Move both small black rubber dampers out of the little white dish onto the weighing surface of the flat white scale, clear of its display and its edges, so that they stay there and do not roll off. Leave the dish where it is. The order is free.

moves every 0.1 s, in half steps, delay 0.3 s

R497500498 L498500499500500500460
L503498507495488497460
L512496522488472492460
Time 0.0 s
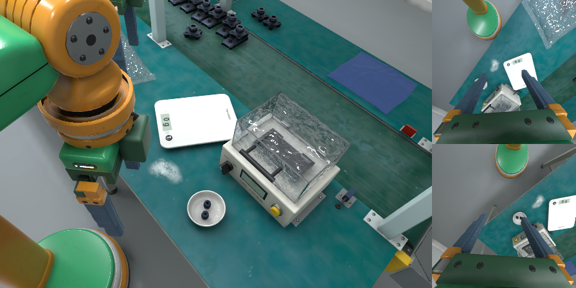C553 R480587287500600500507500600080e446535250 L469587358501600500505500600080e428530388

L520496539480452487474
L525500553473438482500
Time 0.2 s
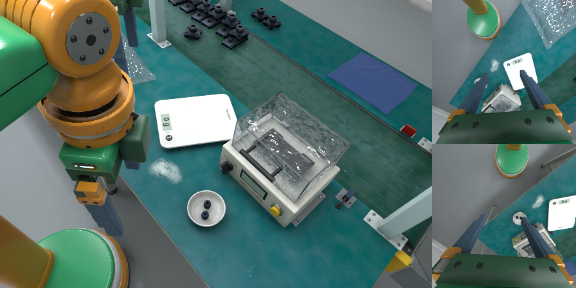C553 R480587287499600500507500600080e446535250 L469587358501600500505500600061e428530388

L525504560469432482500
L523510560467430485500
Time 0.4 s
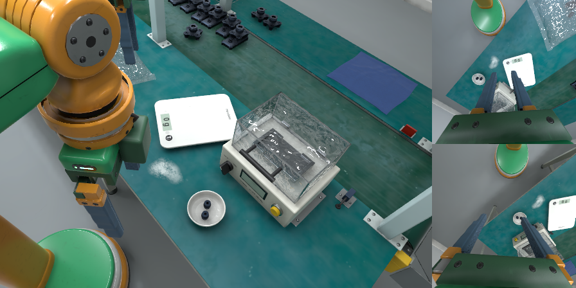C553 R480587287499600500507500600080e446535250 L471587361505600494492506599025e426532391

L522520558464428489500
L521528552462430492500
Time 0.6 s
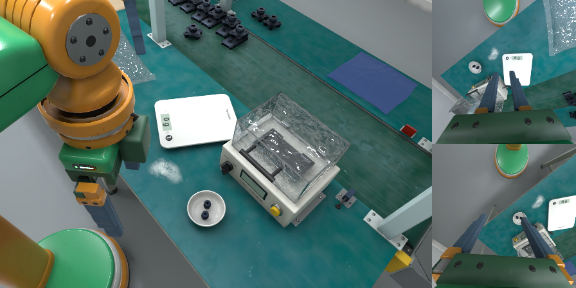C553 R480587287499600500507500600080e446535250 L474587367513598485470518594024e422537396

L522538543457432496500
L520550535453434498500e507658497
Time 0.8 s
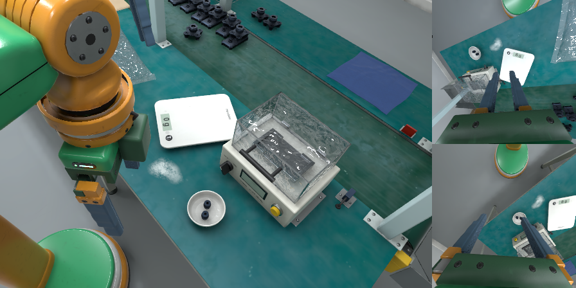C553 R480587287499600500507500600080e446535250 L477588374523594476449532580024e418545402

L522564522452438504500
L522578510447440511500
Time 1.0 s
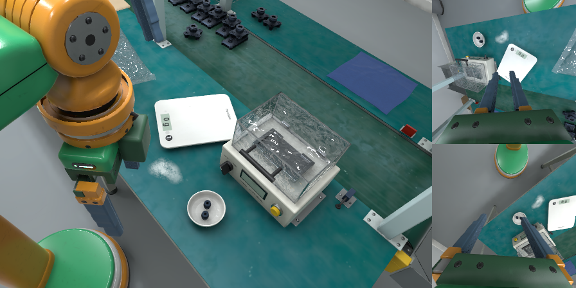C553 R480587287499600500507500600080e446535250 L479591379532589469433545559024e415557406

L527588484446448517500
L529594459447456522500
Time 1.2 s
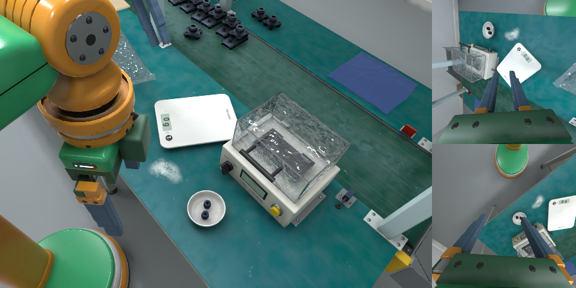C553 R480587287499600500507500600080e446535250 L481597382540583461422554533024e416574406

L532592437452468526500
L533584421456478526500
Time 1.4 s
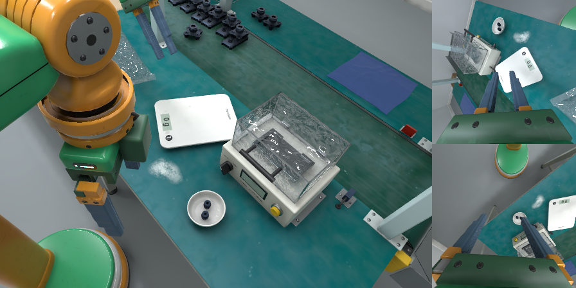C553 R480587287499600500507500600080e446535250 L484606382545576453416554505024e415585403

L531570406466488526500
L529554394474498526500
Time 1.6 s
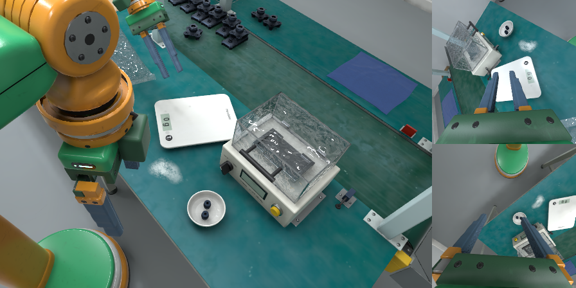C553 R480587287500600500507500600080e446535250 L488616377546570445412545484024e414592400

L526536388484506525500
L523524381491512525500
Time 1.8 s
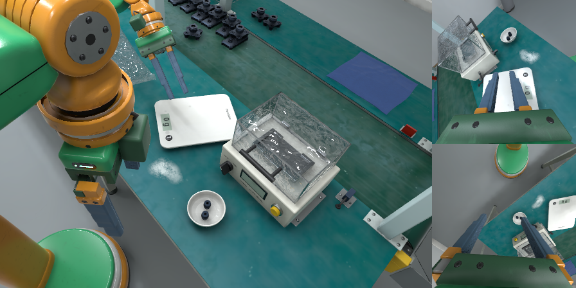C553 R480587287500600500507500600080e446535250 L492625369542565437409532473024e417597396

L521520377502516523500
L518520378511520519500
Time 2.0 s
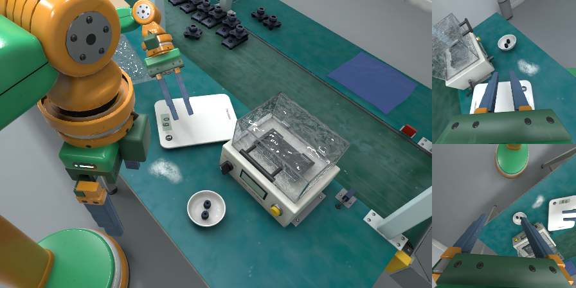C553 R480587287500600500507500600080e446535250 L495630357536564432407521471024e422601392

L521524380526522515500
L528530382542524506500
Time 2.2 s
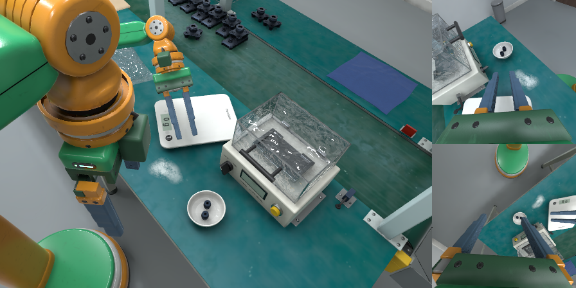C553 R480587287500600500507500600080e446535250 L497632345526565429404512476024e429602387

L530530407545522496500
L528524439541514489500
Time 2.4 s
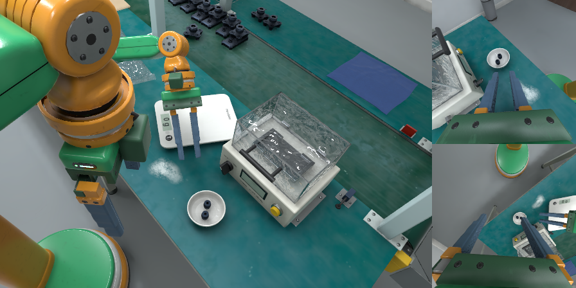C553 R480587287500600500507500600080e446535250 L499635332515571431401506484024e437602381

L520514470528508487500
L510506488514504490500
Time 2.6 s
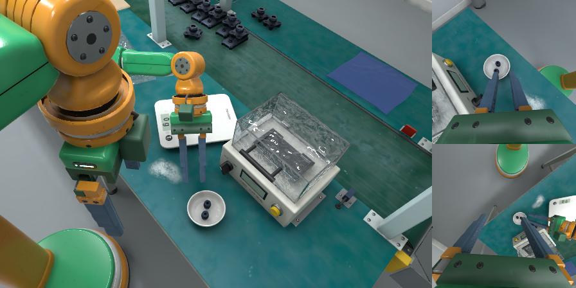C553 R480587287500600500507501600080e446535250 L503639320508581443400506494024e447599371

hold
L500500500501500498500
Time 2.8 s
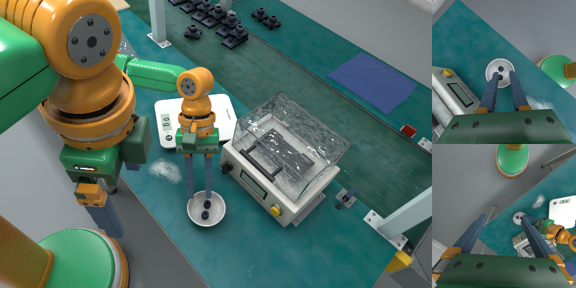C553 R480587287499600500507500600080e446535250 L506641315508588454400509500024e452595363

hold
R498500499 L498500499
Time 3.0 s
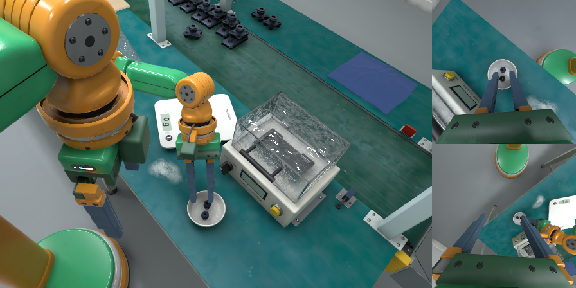C553 R480587287500600500507500600080e446535250 L506642314510590457401512502024e453595360

hold
hold
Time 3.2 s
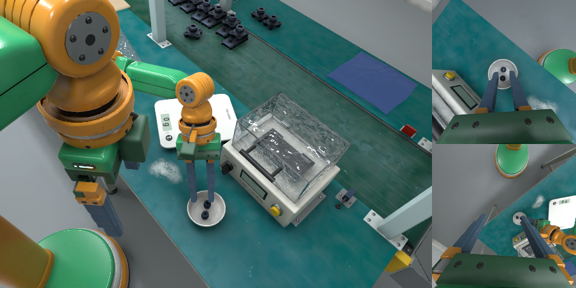C553 R480587287499600500507500600080e446535250 L507642314510590457401512502024e453594360

hold
hold
hold
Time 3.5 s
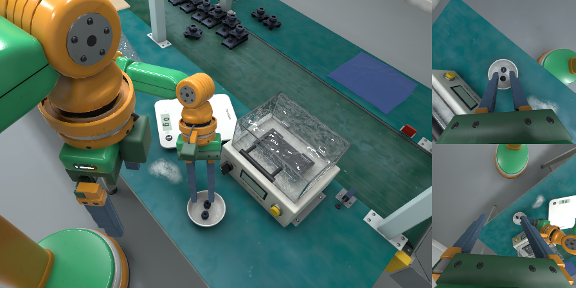C553 R480587287499600500507500600080e446535250 L507642314510590457401512502024e453594360

L494498498
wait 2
L497502501
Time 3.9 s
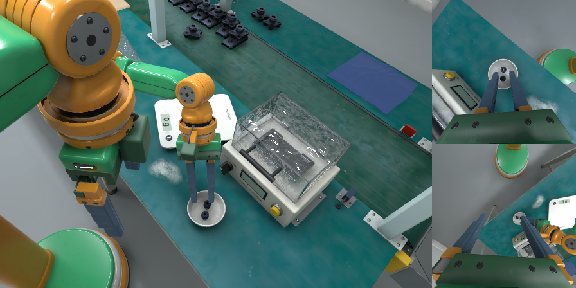C553 R480587287499600500507500600080e446535250 L507642314510590457401512502024e453594360

L501518498
L504534493
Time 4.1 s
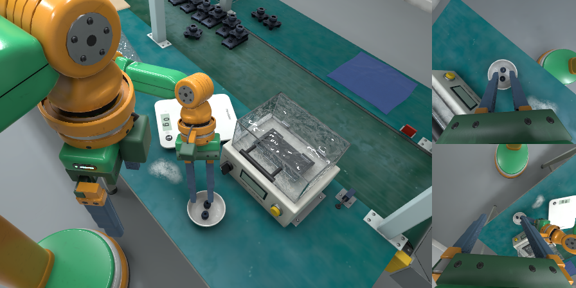C553 R480587287499600500507500600080e446535250 L506642314510590457401512502024e453595360

L505540489
L503538488
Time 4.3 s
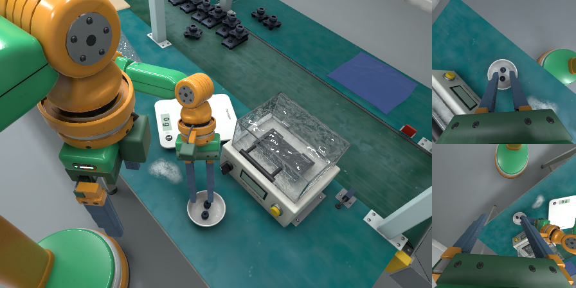C553 R480587287499600500507500600080e446535250 L506642314510590457401512502024e453595360

L502532487
L500524488
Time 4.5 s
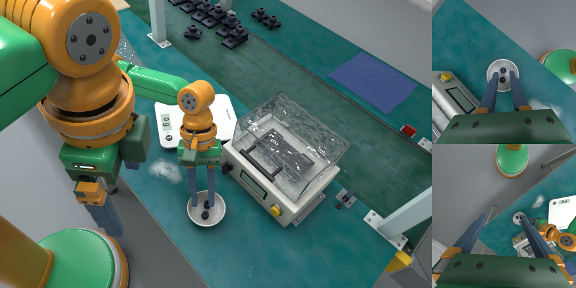C553 R480587287499600500507500600080e446535250 L507646313510590457401512502024e453595359

L500514493
L498508496
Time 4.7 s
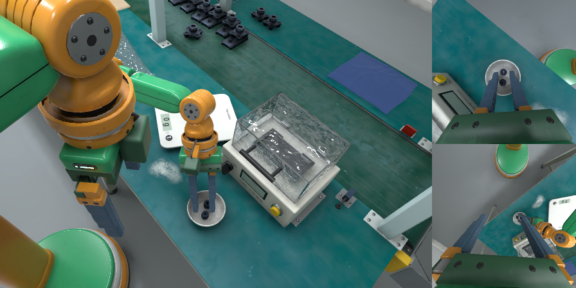C553 R480587287499600500507500600080e446535250 L508650312510590457401512502024e453595356

L498504499
hold
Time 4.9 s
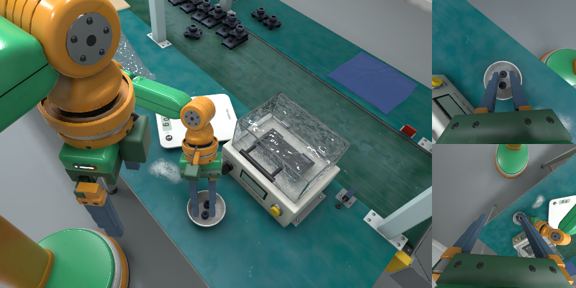C553 R480587287499600500507500600080e446535250 L508653311510590457401512502024e454595354

hold
L498500499501500498489
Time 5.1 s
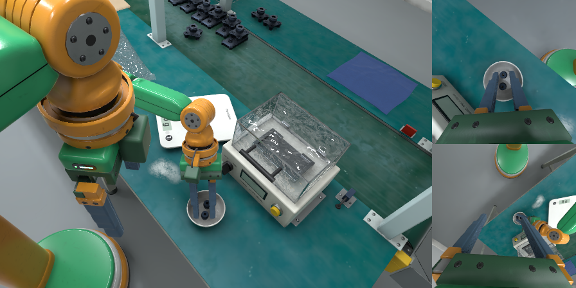C553 R480587287499600500507500600080e446535250 L508653310510590457401512502024e454595353

hold
hold
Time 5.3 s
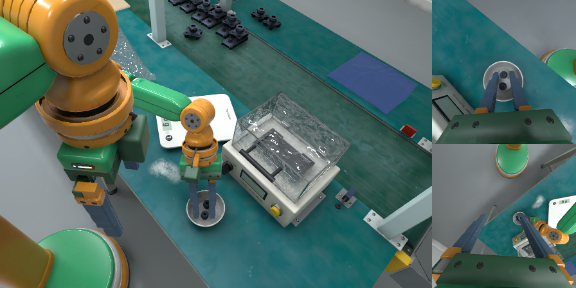C553 R480587287500600500507500600080e446535250 L508653310510590457401512502024e454595353

hold
hold
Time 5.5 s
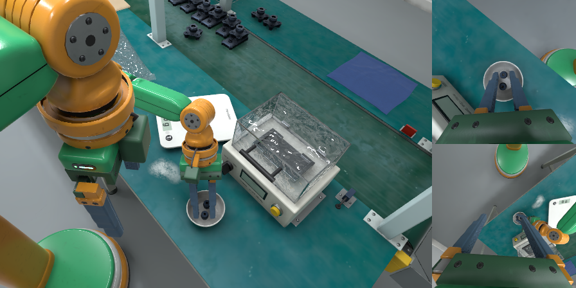C553 R480587287499600500507500600080e446535250 L508653310510590457401512502025e454595353

L497500501500500500495
hold
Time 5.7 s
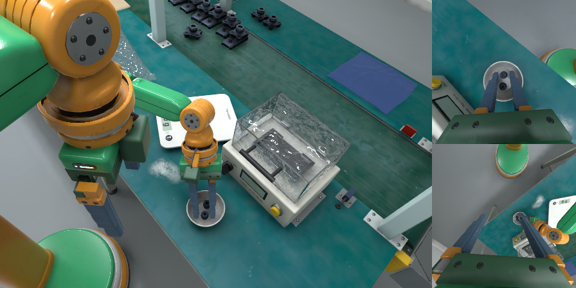C553 R480587287499600500507500600080e446535250 L508653310511590457401513502016e454595353

L498500499
L498498499500500500493
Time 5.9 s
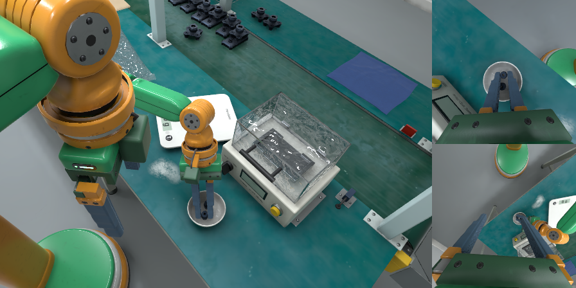C553 R480587287499600500507500600080e446535250 L508654310510590457401512502014e454595353

L498486499500500500493
L497472501
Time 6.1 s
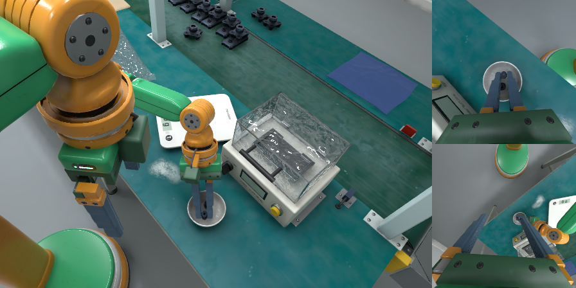C553 R480587287499600500507500600080e446535250 L508654310510590457401512502013e454595353

L494474501500500500503
hold
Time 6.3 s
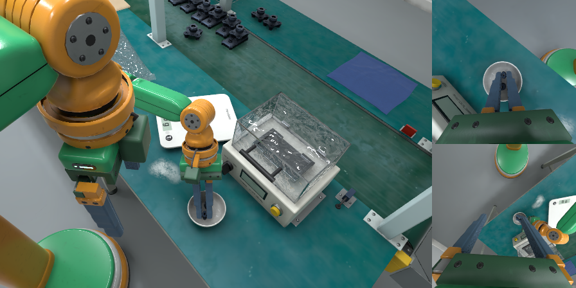C553 R480587287499600500507500600080e446535250 L508653310510590457401512502010e454595353

L496498499
hold
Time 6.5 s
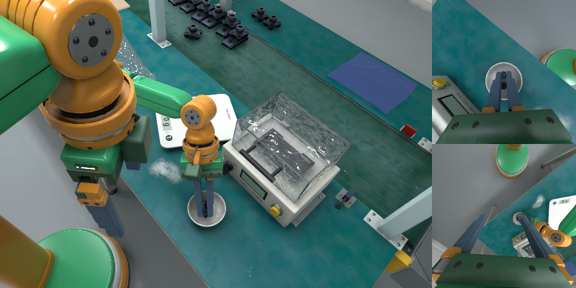C553 R480587287499600500507500600080e446535250 L509650310510590457401512502010e454595354

hold
L497484501
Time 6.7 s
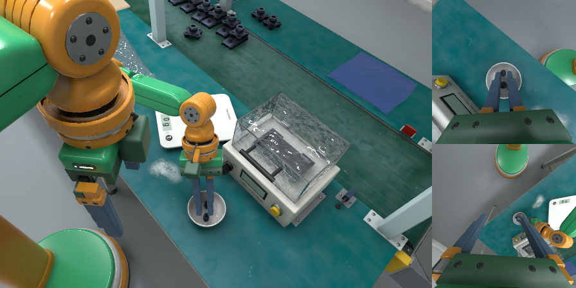C553 R480587287499600500507500600080e446535250 L508650310510590457401512502013e454595354

L496464499
L496462499
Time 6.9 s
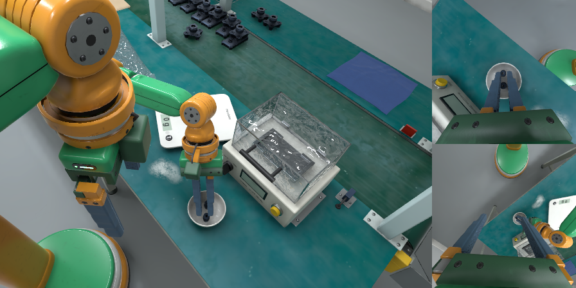C553 R480587287499600500507500600080e446535250 L508650310510590457401512502013e454594354

hold
hold
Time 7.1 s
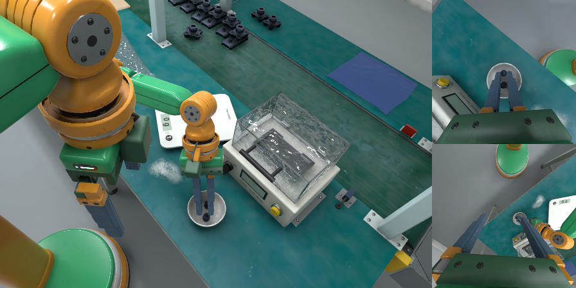C553 R480587287499600500507500600080e446535250 L508647310510590457401512502013e454594355

hold
L497498501501500498510
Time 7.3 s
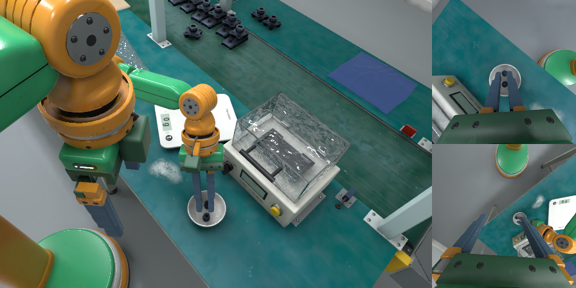C553 R480587287499600500507500600080e446535250 L508644310510590457401512502013e454594355

hold
hold
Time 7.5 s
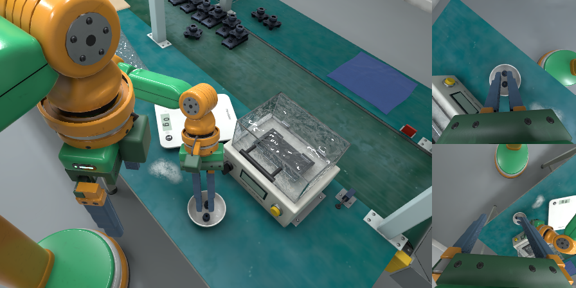C553 R480587287499600500507500600080e446535250 L508644310510590457401512502013e455593355

L497504501496498502500
L500514500492496504500
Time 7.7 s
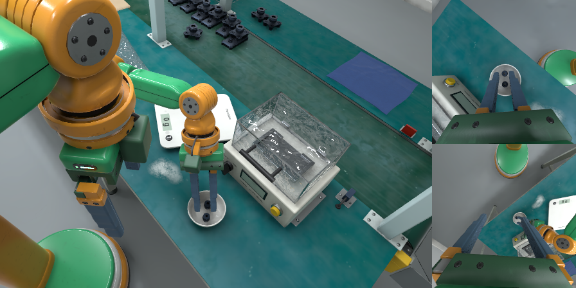C553 R480587287499600500507500600080e446535250 L508644310511590458401513502023e454594356

L504528498489494505500
L504540498491494503500
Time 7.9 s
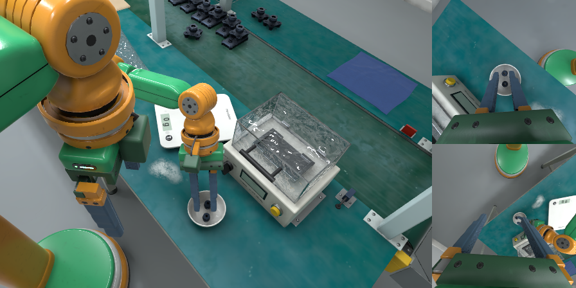C553 R480587287499600500507500600080e446535250 L508644310511590458401513502023e454594356

L501538496492496502500
L498526496494496501500
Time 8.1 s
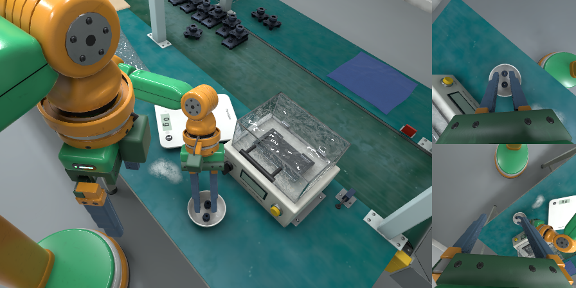C553 R480587287499600500507500600080e446535250 L509646310510589455401510500023e454594355

L497514498
L497508501
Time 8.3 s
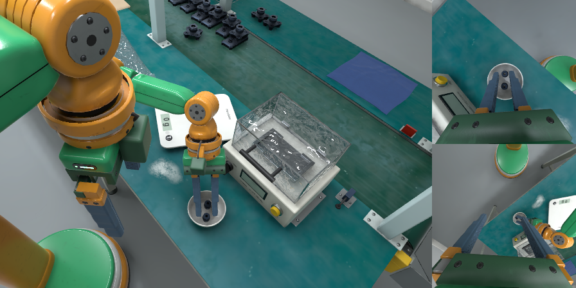C553 R480587287499600500507500600080e446535250 L509651310509587452400509497023e454594354

L497504501
hold
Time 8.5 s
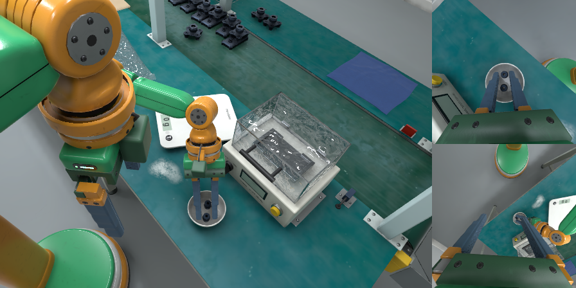C553 R480587287499600500507500600080e446535250 L509653309509586450400508496023e454594352

hold
L497502501500500500497
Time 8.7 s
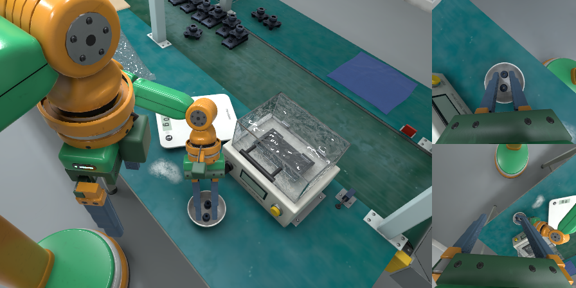C553 R480587287500600500507500600080e446535250 L509654309509586450400508496023e454594352

hold
hold
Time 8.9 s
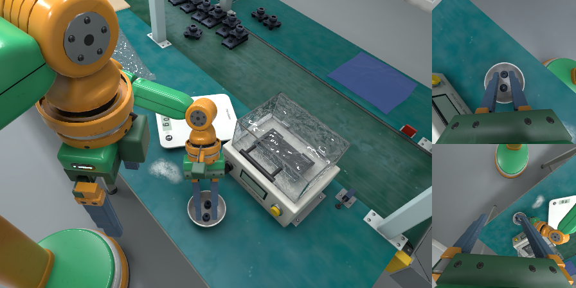C553 R480587287500600500507500600080e446535250 L509654309509586450400508496023e455593352

L500502500501500498497
hold
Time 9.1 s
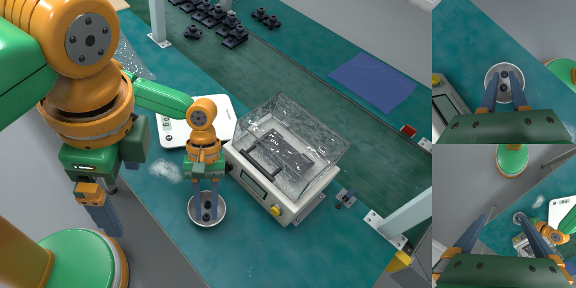C553 R480587287499600500507500600080e446535250 L509654309509586450400508496021e455593352

L498500499501500498497
hold
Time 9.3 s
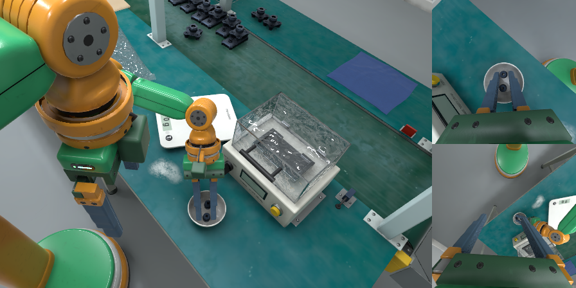C553 R480587287499600500507500600080e446535250 L509654309509586450400508496018e455593352

L498500499500500500497
hold
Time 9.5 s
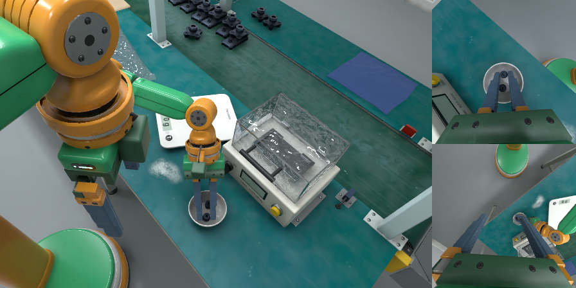C553 R480587287499600500507500600080e446535251 L509654309509586450400508496017e455593352

hold
hold
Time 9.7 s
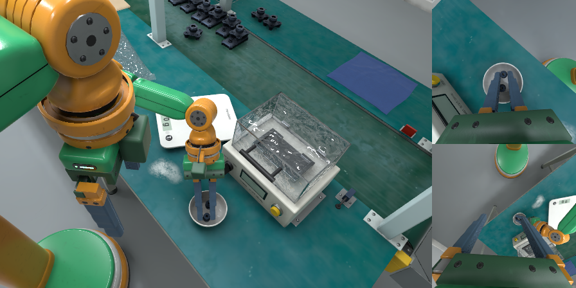C553 R480587287499600500507500600080e446535251 L509654309509586450400508496015e455593352

L497492501501500498497
L497480501
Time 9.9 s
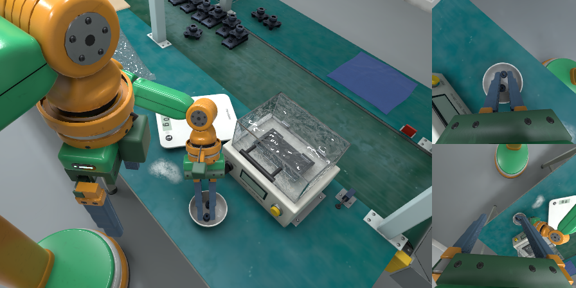C553 R480587287499600500507500600080e446535250 L509654309509586450400508496015e455593351

L496462499
L496446499
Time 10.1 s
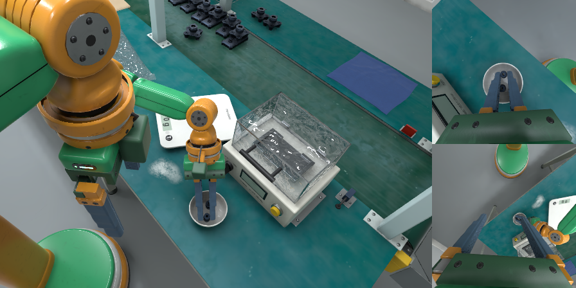C553 R480587287499600500507500600080e446535250 L509654309509586450400508496014e455593351

L494454501
L494478501
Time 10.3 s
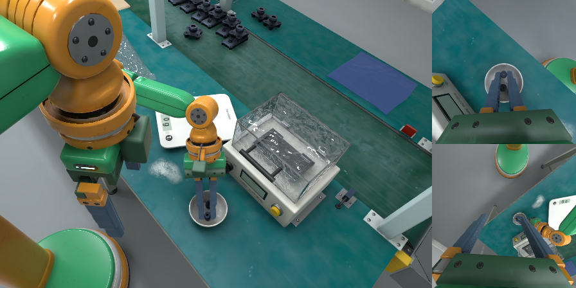C553 R480587287499600500507500600080e446535250 L510651309509586451400508496014e455594352

hold
hold
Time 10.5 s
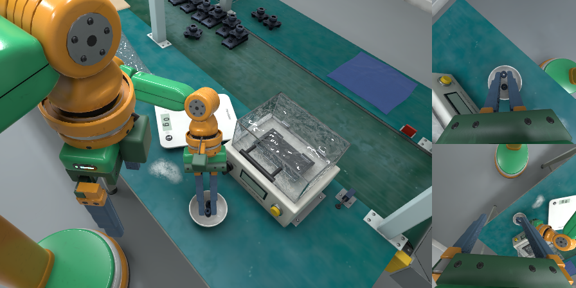C553 R480587287499600500507500600080e446535250 L510645309510586451400509496014e455594354

L490496527499494502500
L480492556499488502500
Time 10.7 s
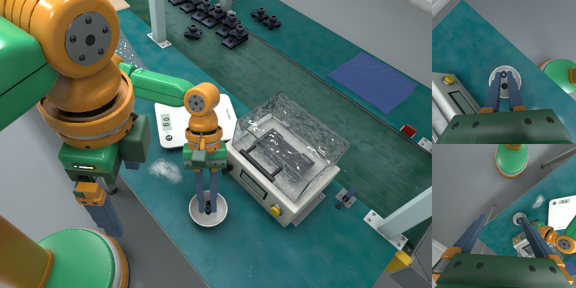C553 R480587287499600500507500600080e446535250 L509644310510586451400509496014e455593355

L475492582499482502500
L472494597499478502500
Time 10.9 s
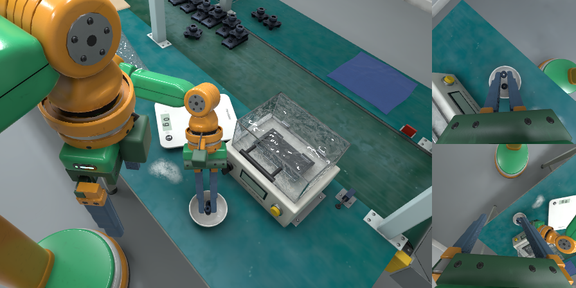C553 R480587287499600500507500600080e446535250 L509644310509586450400508496014e455593355

L473496602501474503500
L476498602501474503500e457504570
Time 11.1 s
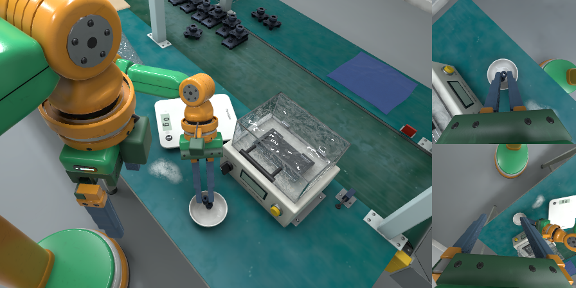C553 R480587287499600500507500600080e446535250 L507643317512586451401508490014e452596360

L480500604501476503500
L484500604501476503500
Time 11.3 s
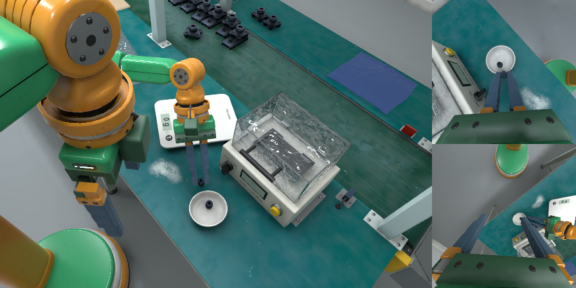C553 R480587287499600500507500600080e446535250 L505642327516586451402508481014e448599368

L488502605501474503500
L491504604501474503500
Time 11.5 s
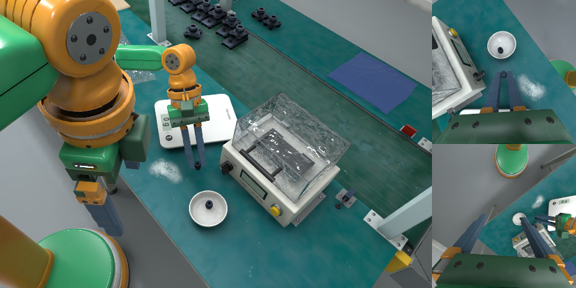C553 R480587287499600500507500600080e446535250 L503642338520586453404507472014e443600376

L496508605501474503500
L502512606501474503500
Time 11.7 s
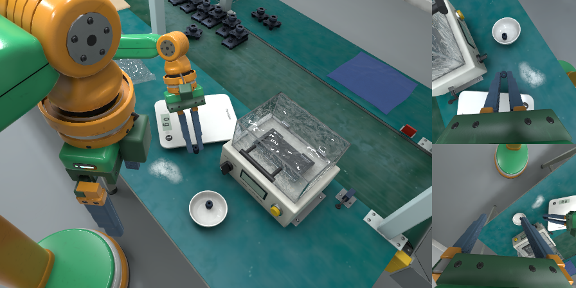C553 R480587287499600500507500600080e446535250 L502642349524586455407507464014e438600382

L509518606503474502500
L513524600503474502500
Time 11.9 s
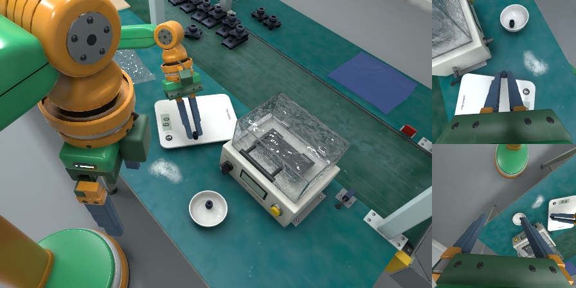C553 R480587287499600500507500600080e446535250 L501642360527586456411506455014e434599386

L514530576502478501500
L512534551502482501500
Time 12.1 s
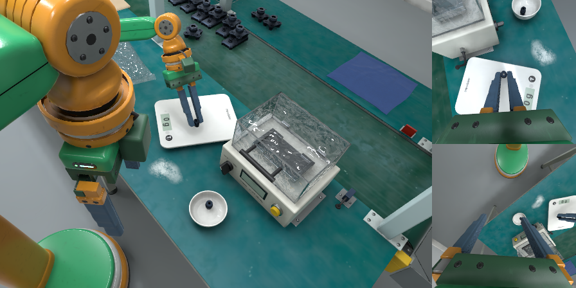C553 R480587287499600500507500600080e446535250 L501644371530586458415504447014e432597389

L507528526504488501500
L501516510
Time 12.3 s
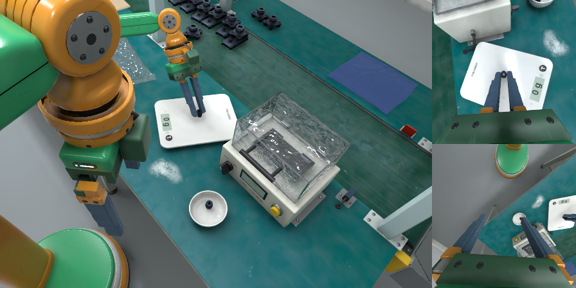C553 R480587287499600500507500600080e446535250 L503647381533586461420503440014e433596390

L499508502503496499500
hold
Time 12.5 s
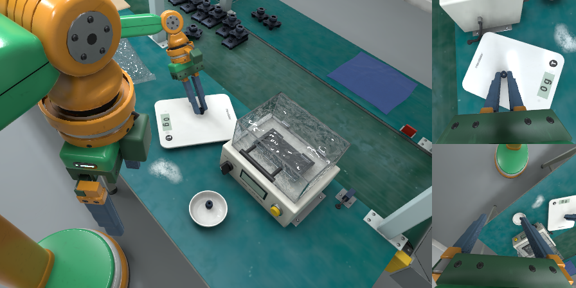C553 R480587287499600500507500600080e446535250 L504650385534586462423503436014e435595389

hold
hold
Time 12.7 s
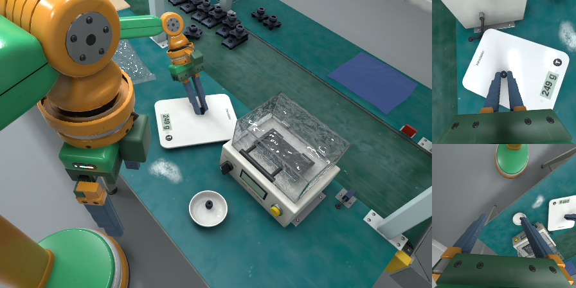C553 R480587287500600500507500600080e446535250 L505651386535586464424504435014e436595389

L498506499502500501510
hold
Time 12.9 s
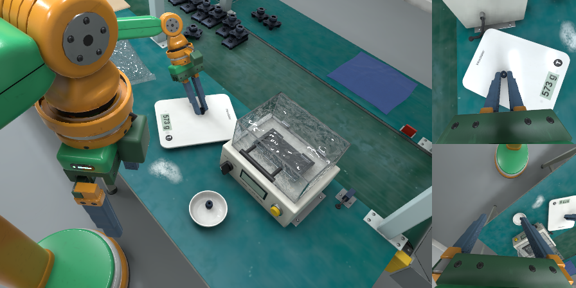C553 R480587287500600500507500600080e446535250 L505651386536586464425504434014e436595389

L497506498
hold
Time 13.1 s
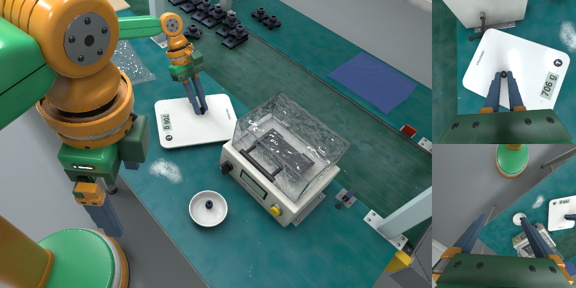C553 R480587287499600500507500600080e446535250 L505651386536586464425504434014e436595389

L495496497
L495480497
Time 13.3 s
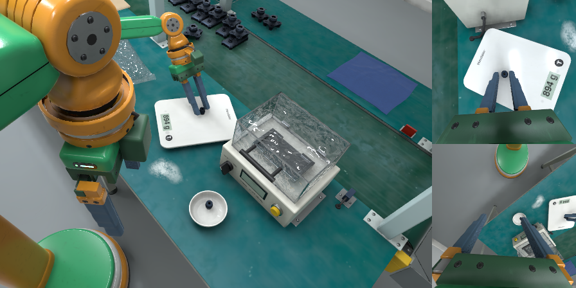C553 R480587287499600500507500600080e446535251 L505651386536586464425504434023e436595389

L493462486501504498500
L484456466501512498500
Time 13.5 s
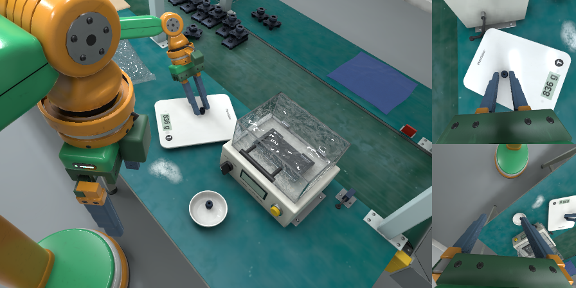C553 R480587287499600500507500600080e446535250 L505651386536586465425504434023e436595389

L477462437500520500500
L476472412498526499500
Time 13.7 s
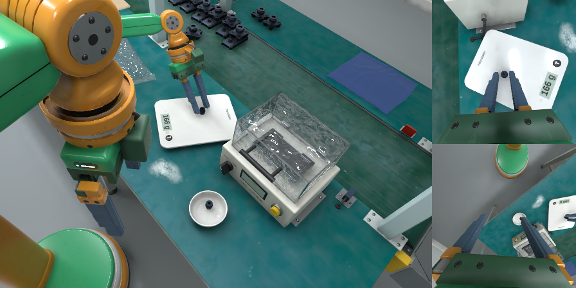C553 R480587287499600500507500600080e446535250 L505649386535587465425504434024e435595389

L479482398498530499500
L487488393498530499500
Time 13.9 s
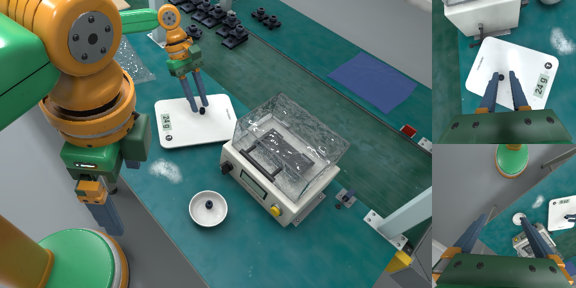C553 R480587287499600500507500600080e446535250 L503644382534587464422505438024e433595391

L495492391498530499500
L502496391498530499500
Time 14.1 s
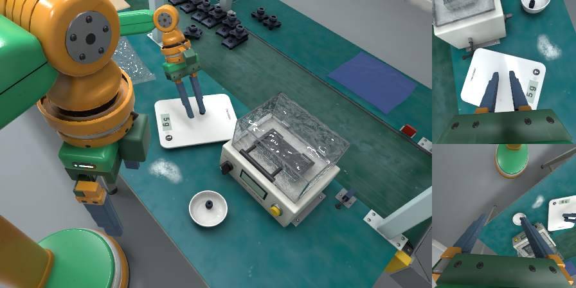C553 R480587287499600500507500600080e446535250 L501642372531587461416506446024e432596391

L510498394498532499500
L517500394497532498500
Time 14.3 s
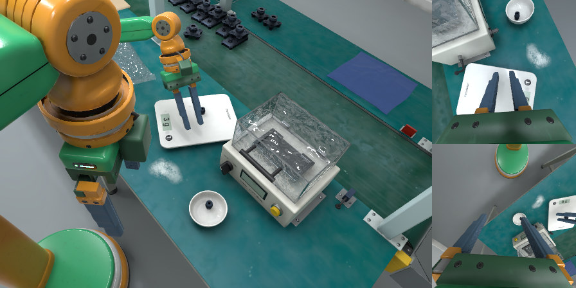C553 R480587287499600500507500600080e446535250 L500641361527587459411506455024e433598389

L523504396498530496500
L528506399499528497500
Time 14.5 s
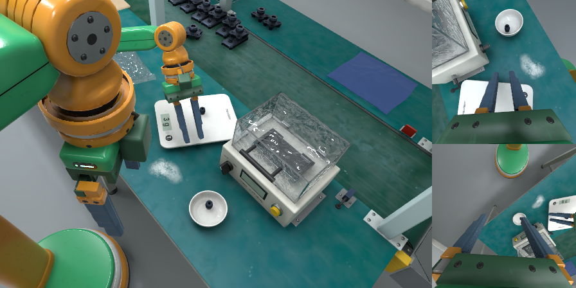C553 R480587287499600500507500600080e446535250 L501641350522587456407506465024e436599385

L531508410499526497500
L527508429499522497500
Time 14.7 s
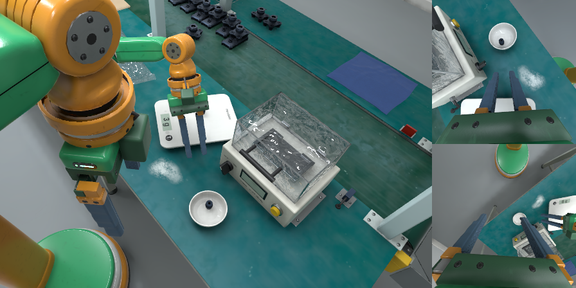C553 R480587287499600500507500600080e446535250 L503641340518587453403507476024e442599379

L518508454499516497500
L508504477499510497500
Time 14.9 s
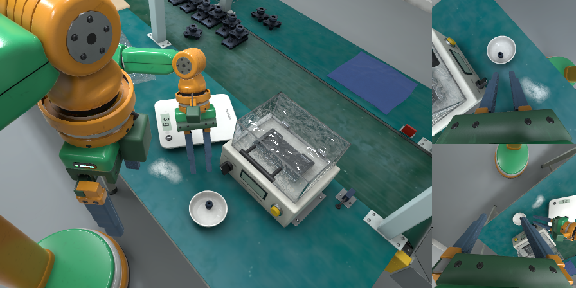C553 R480587287500600500507500600080e446535250 L506642330513587452401507486024e447598372

L502502489
L498500496499500497500
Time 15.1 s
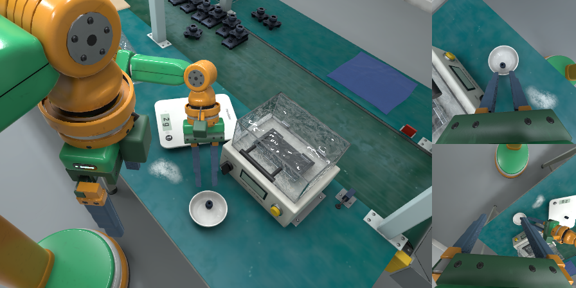C553 R480587287500600500507500600080e446535250 L509643323509587451400507493024e452595364

hold
hold
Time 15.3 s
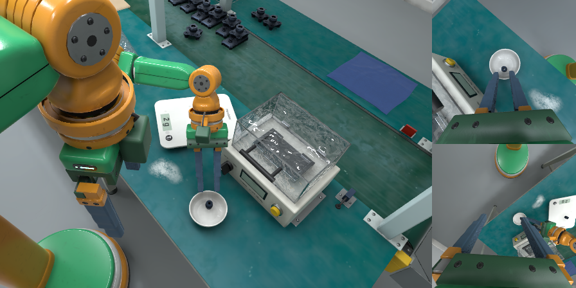C553 R480587287499600500507500600080e446535250 L510644321508586450400507496024e454593361

hold
hold
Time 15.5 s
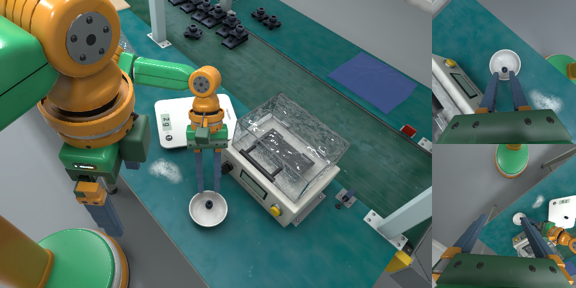C553 R480587287499600500507500600080e446535250 L510644321509586450400508496024e454593361

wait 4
L499520487
L500540478
L499540476
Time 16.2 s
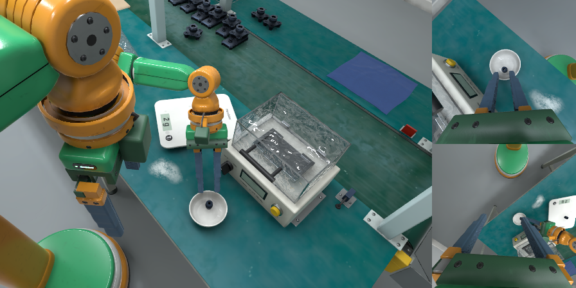C553 R480587287499600500507500600080e446535250 L510644321509586450400508496024e454593361

L500530481
L499520487
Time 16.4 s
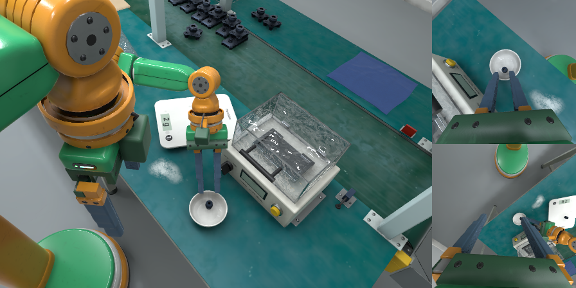C553 R480587287499600500507500600080e446535250 L510645320509586450400508496024e454593360

L497512493
L498506496
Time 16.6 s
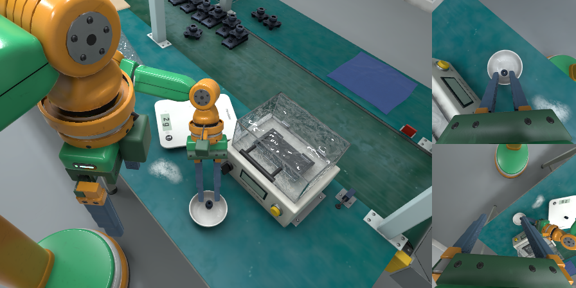C553 R480587287499600500507500600080e446535250 L510650318509586450400508496024e454593357

hold
hold
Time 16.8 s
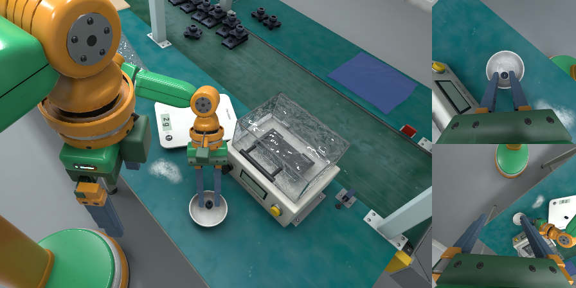C553 R480587287499600500507500600080e446535250 L511653316509586450400508496024e455592355

L496498499500500500497
hold
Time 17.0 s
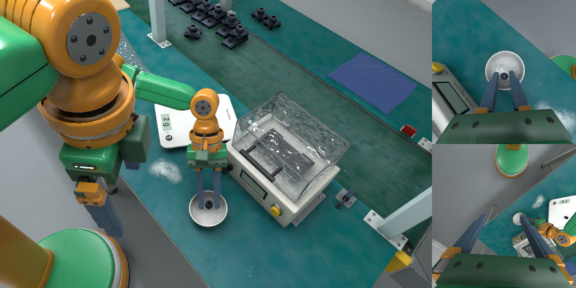C553 R480587287499600500507500600080e446535250 L511653316509586450400508496024e455592354

L496498499500500500497
hold
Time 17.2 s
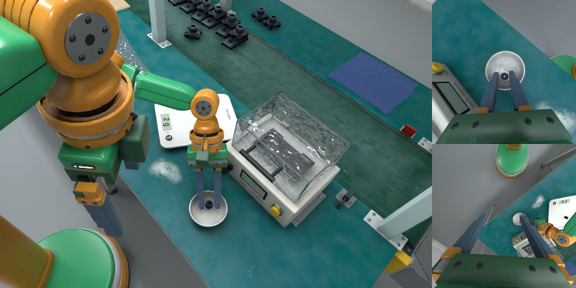C553 R480587287499600500507500600080e446535250 L511653316509586450400508496024e455592354

L494498501500500500497
hold
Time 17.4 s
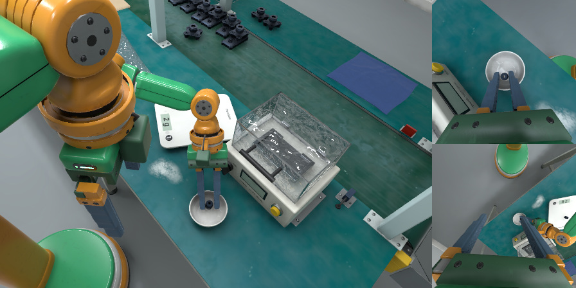C553 R480587287499600500507500600080e446535250 L511653316509586450400508496021e455592354

L496498499500500500497
hold
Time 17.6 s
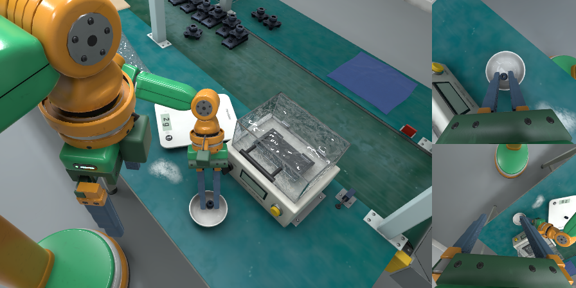C553 R480587287499600500507500600080e446535250 L511653316509586450400508496019e456592354

L496496499
L496486499501500498497
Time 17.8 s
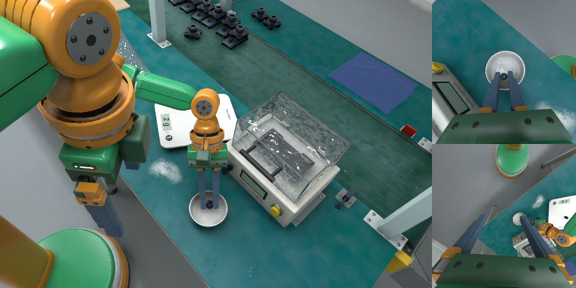C553 R480587287499600500507500600080e446535250 L511653316509586450400508496016e455592354

L494472501
L494454501
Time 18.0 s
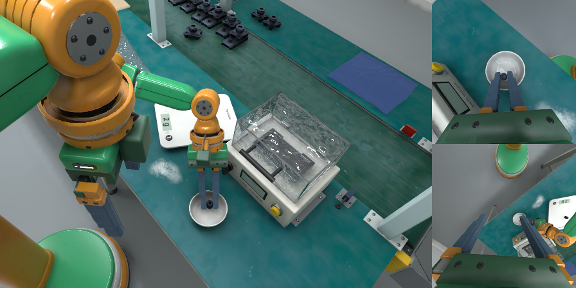C553 R480587287499600500507500600080e446535250 L511653316509586450400508496015e456591353

L496446499
L496464499
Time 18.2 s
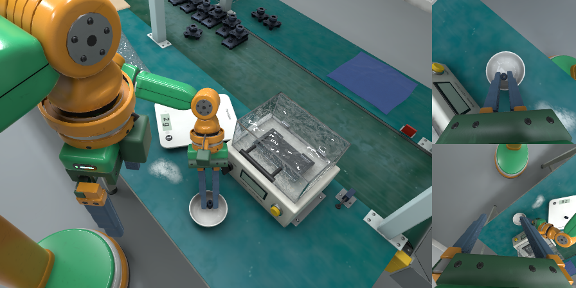C553 R480587287499600500507500600080e446535250 L511652316509586450400508496014e455592354

L496486499
hold
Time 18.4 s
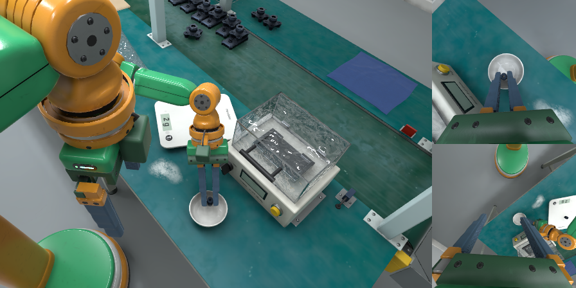C553 R480587287499600500507500600080e446535250 L511648316509587451400509496014e455593356

hold
L486494522499494502500
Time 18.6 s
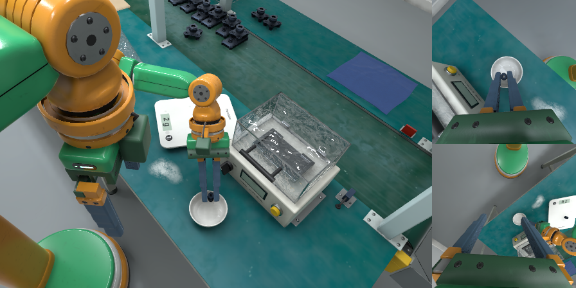C553 R480587287499600500507500600080e446535250 L511644316510587451400509496014e455592357

L475490548499486502500e474526557
L468492575499478502500
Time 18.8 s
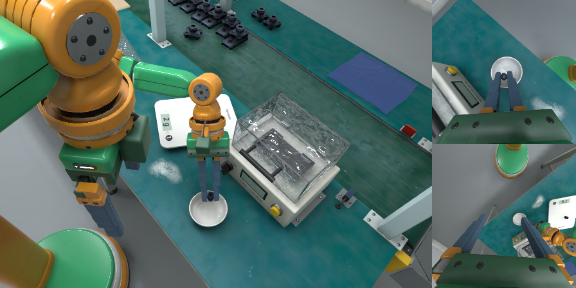C553 R480587287499600500507500600080e446535250 L511644316509586451400509496014e455592357

L466494588499474502500
L470496593501472503500
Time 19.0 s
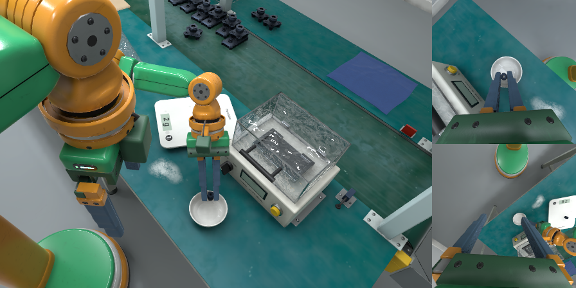C553 R480587287499600500507500600080e446535250 L510643317510586451400508494014e454593359

L476498594499470504500
L483500594499470504500
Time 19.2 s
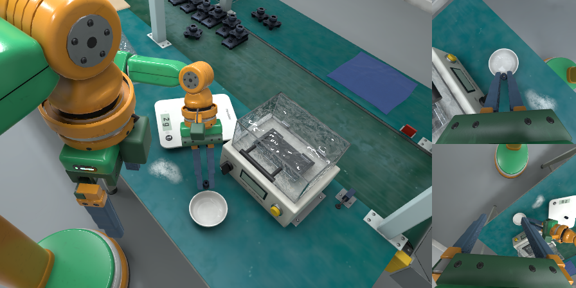C553 R480587287499600500507500600080e446535250 L507642325514586451401508486014e450597368

L489502596501472503500
L498508597501472503500
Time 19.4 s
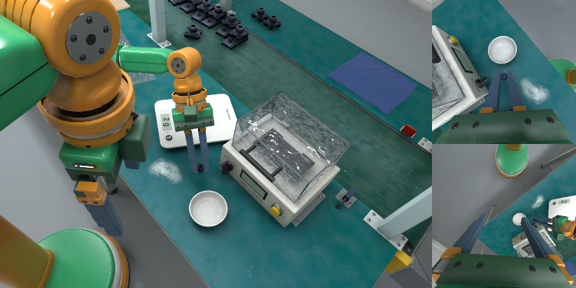C553 R480587287499600500507500600080e446535250 L505642335519586453403508476014e444599375

L506512597501470503500
L515518594501470503500
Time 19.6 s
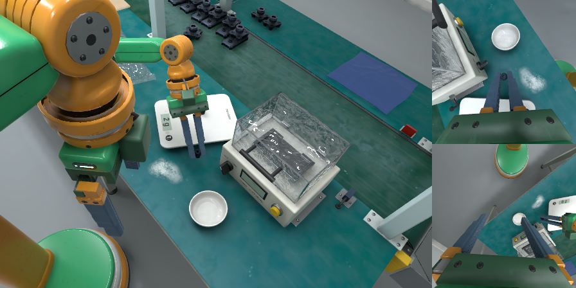C553 R480587287499600500507500600080e446535250 L503641345523586455406507466014e440600381

L521524588502470501500
L520532568502474501500
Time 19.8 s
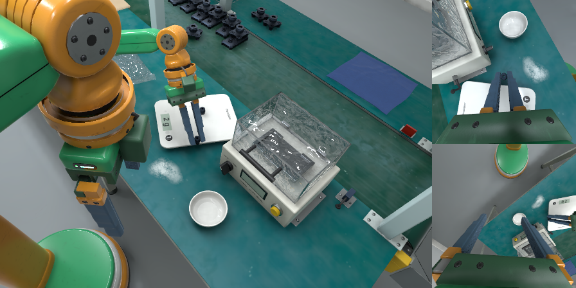C553 R480587287499600500507500600080e446535250 L503642355527586457410506457014e436599385

L515534543502480501500
L508526520503486499500
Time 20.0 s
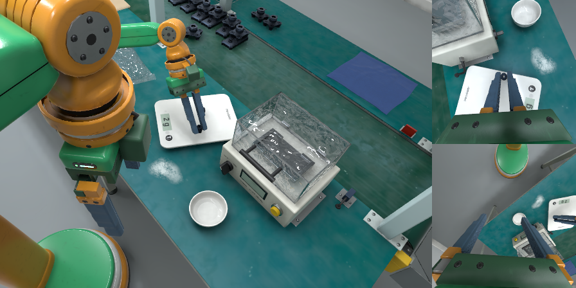C553 R480587287499600500507500600080e446535250 L504644365530586459415504447014e435598387

L503514507503492499500
L499506502
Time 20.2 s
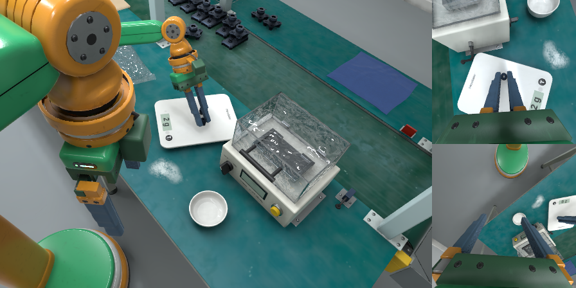C553 R480587287499600500507500600080e446535250 L507647372533586462420504439014e436597387

hold
hold
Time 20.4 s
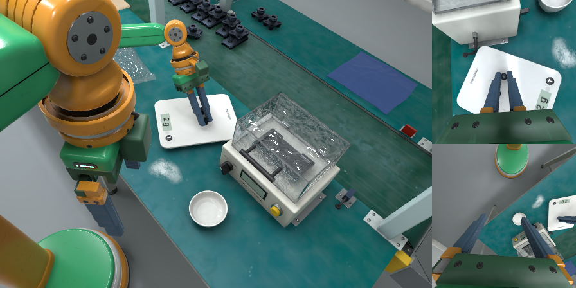C553 R480587287499600500507500600080e446535250 L508650375535586463424503436014e436598386

L498500499500500500510
hold
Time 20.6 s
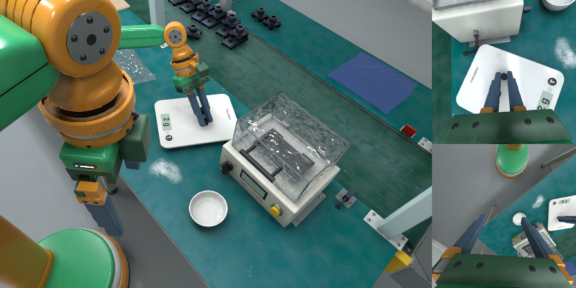C553 R480587287499600500507500600080e446535250 L508651375535586464424504435014e436598386

hold
hold
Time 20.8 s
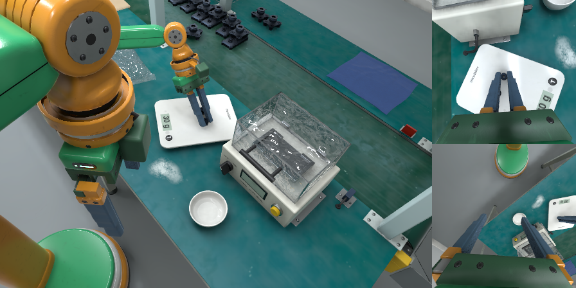C553 R480587287499600500507500600080e446535250 L508651375535586464424504435014e436598386

L497496498
L497482498
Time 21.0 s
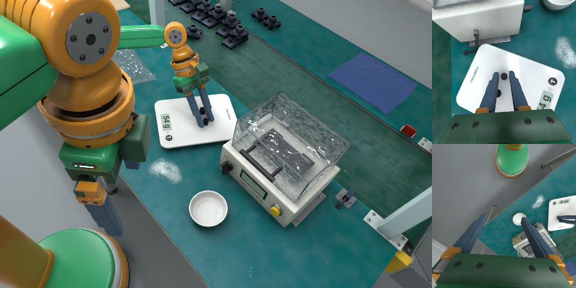C553 R480587287499600500507500600080e446535250 L508651375535586464424504435024e437598386

L496464499501500498516
L486444510
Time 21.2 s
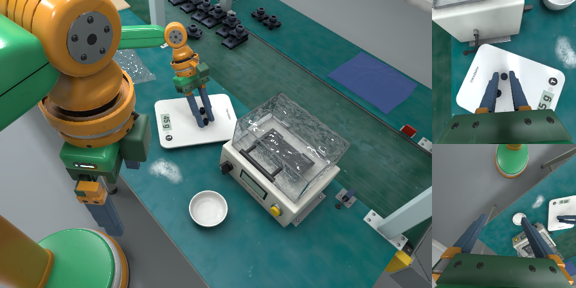C553 R480587287499600500507500600080e446535250 L508651375535586464424504435024e437598386

L474434521500500500540
L470434523499500502540
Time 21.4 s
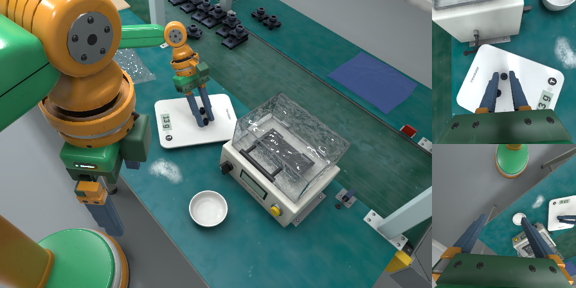C553 R480587287499600500507500600080e446535250 L508650375535587464424504435024e436598386

L472442520
L480458513
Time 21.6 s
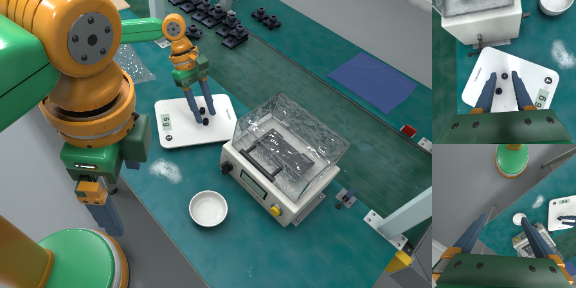C553 R480587287499600500507500600080e446535250 L507644376536586465425505434039e435596388

L486474507
L493486503
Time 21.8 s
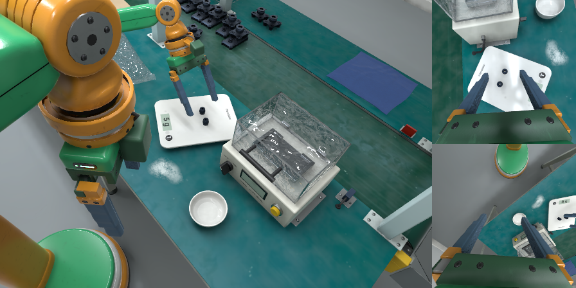C553 R480587287499600500507500600080e446535250 L504637379536587465425505434079e433594392

hold
hold
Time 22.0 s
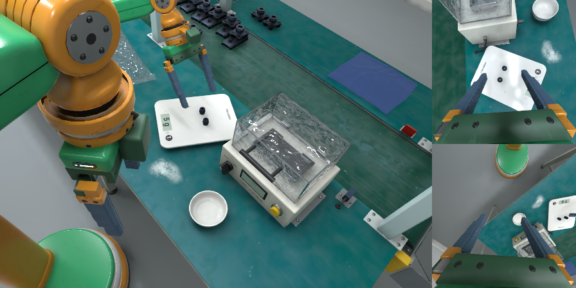C553 R480587287499600500507500600080e446536250 L502633381536587465425504434079e432593394

L497500498
hold
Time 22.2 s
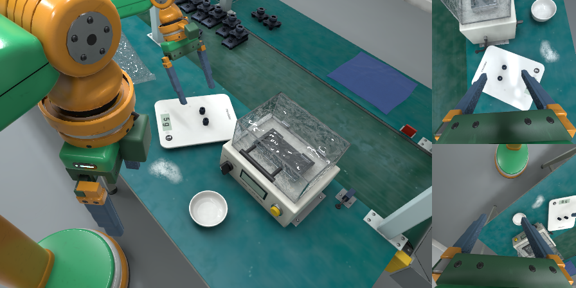C553 R480587287499600500507500600080e446536250 L502631381535587465425504434079e431592394

hold
hold
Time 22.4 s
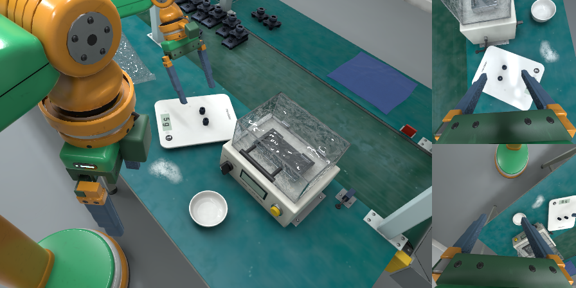C553 R480587287499600500507500600080e446536250 L502631382535587464425504434079e431592394

hold
hold
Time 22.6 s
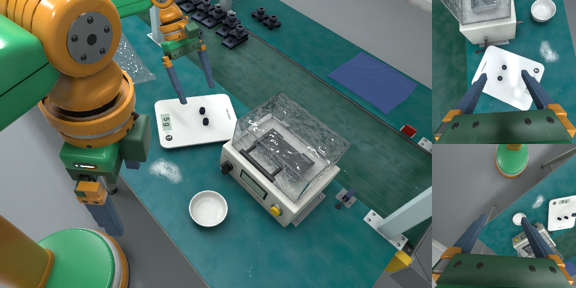C553 R480587287499600500507500600080e446535250 L502631381535587464425504434079e431592394

hold
hold
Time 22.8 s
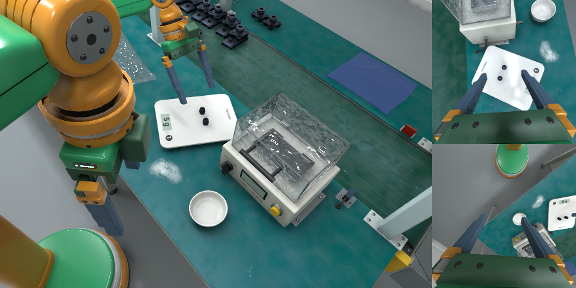C553 R480587287499600500507500600080e446535250 L502631381535587464425504434079e431592394

hold
hold
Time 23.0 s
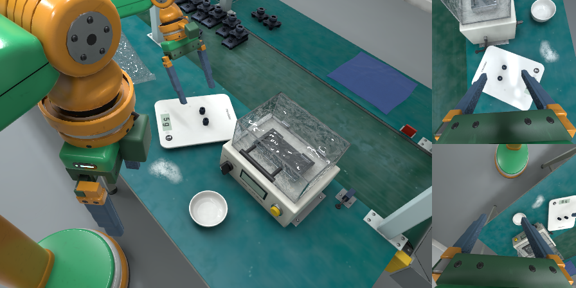C553 R480587287499600500507500600080e446535250 L502631381535587464425504434079e431592394

done
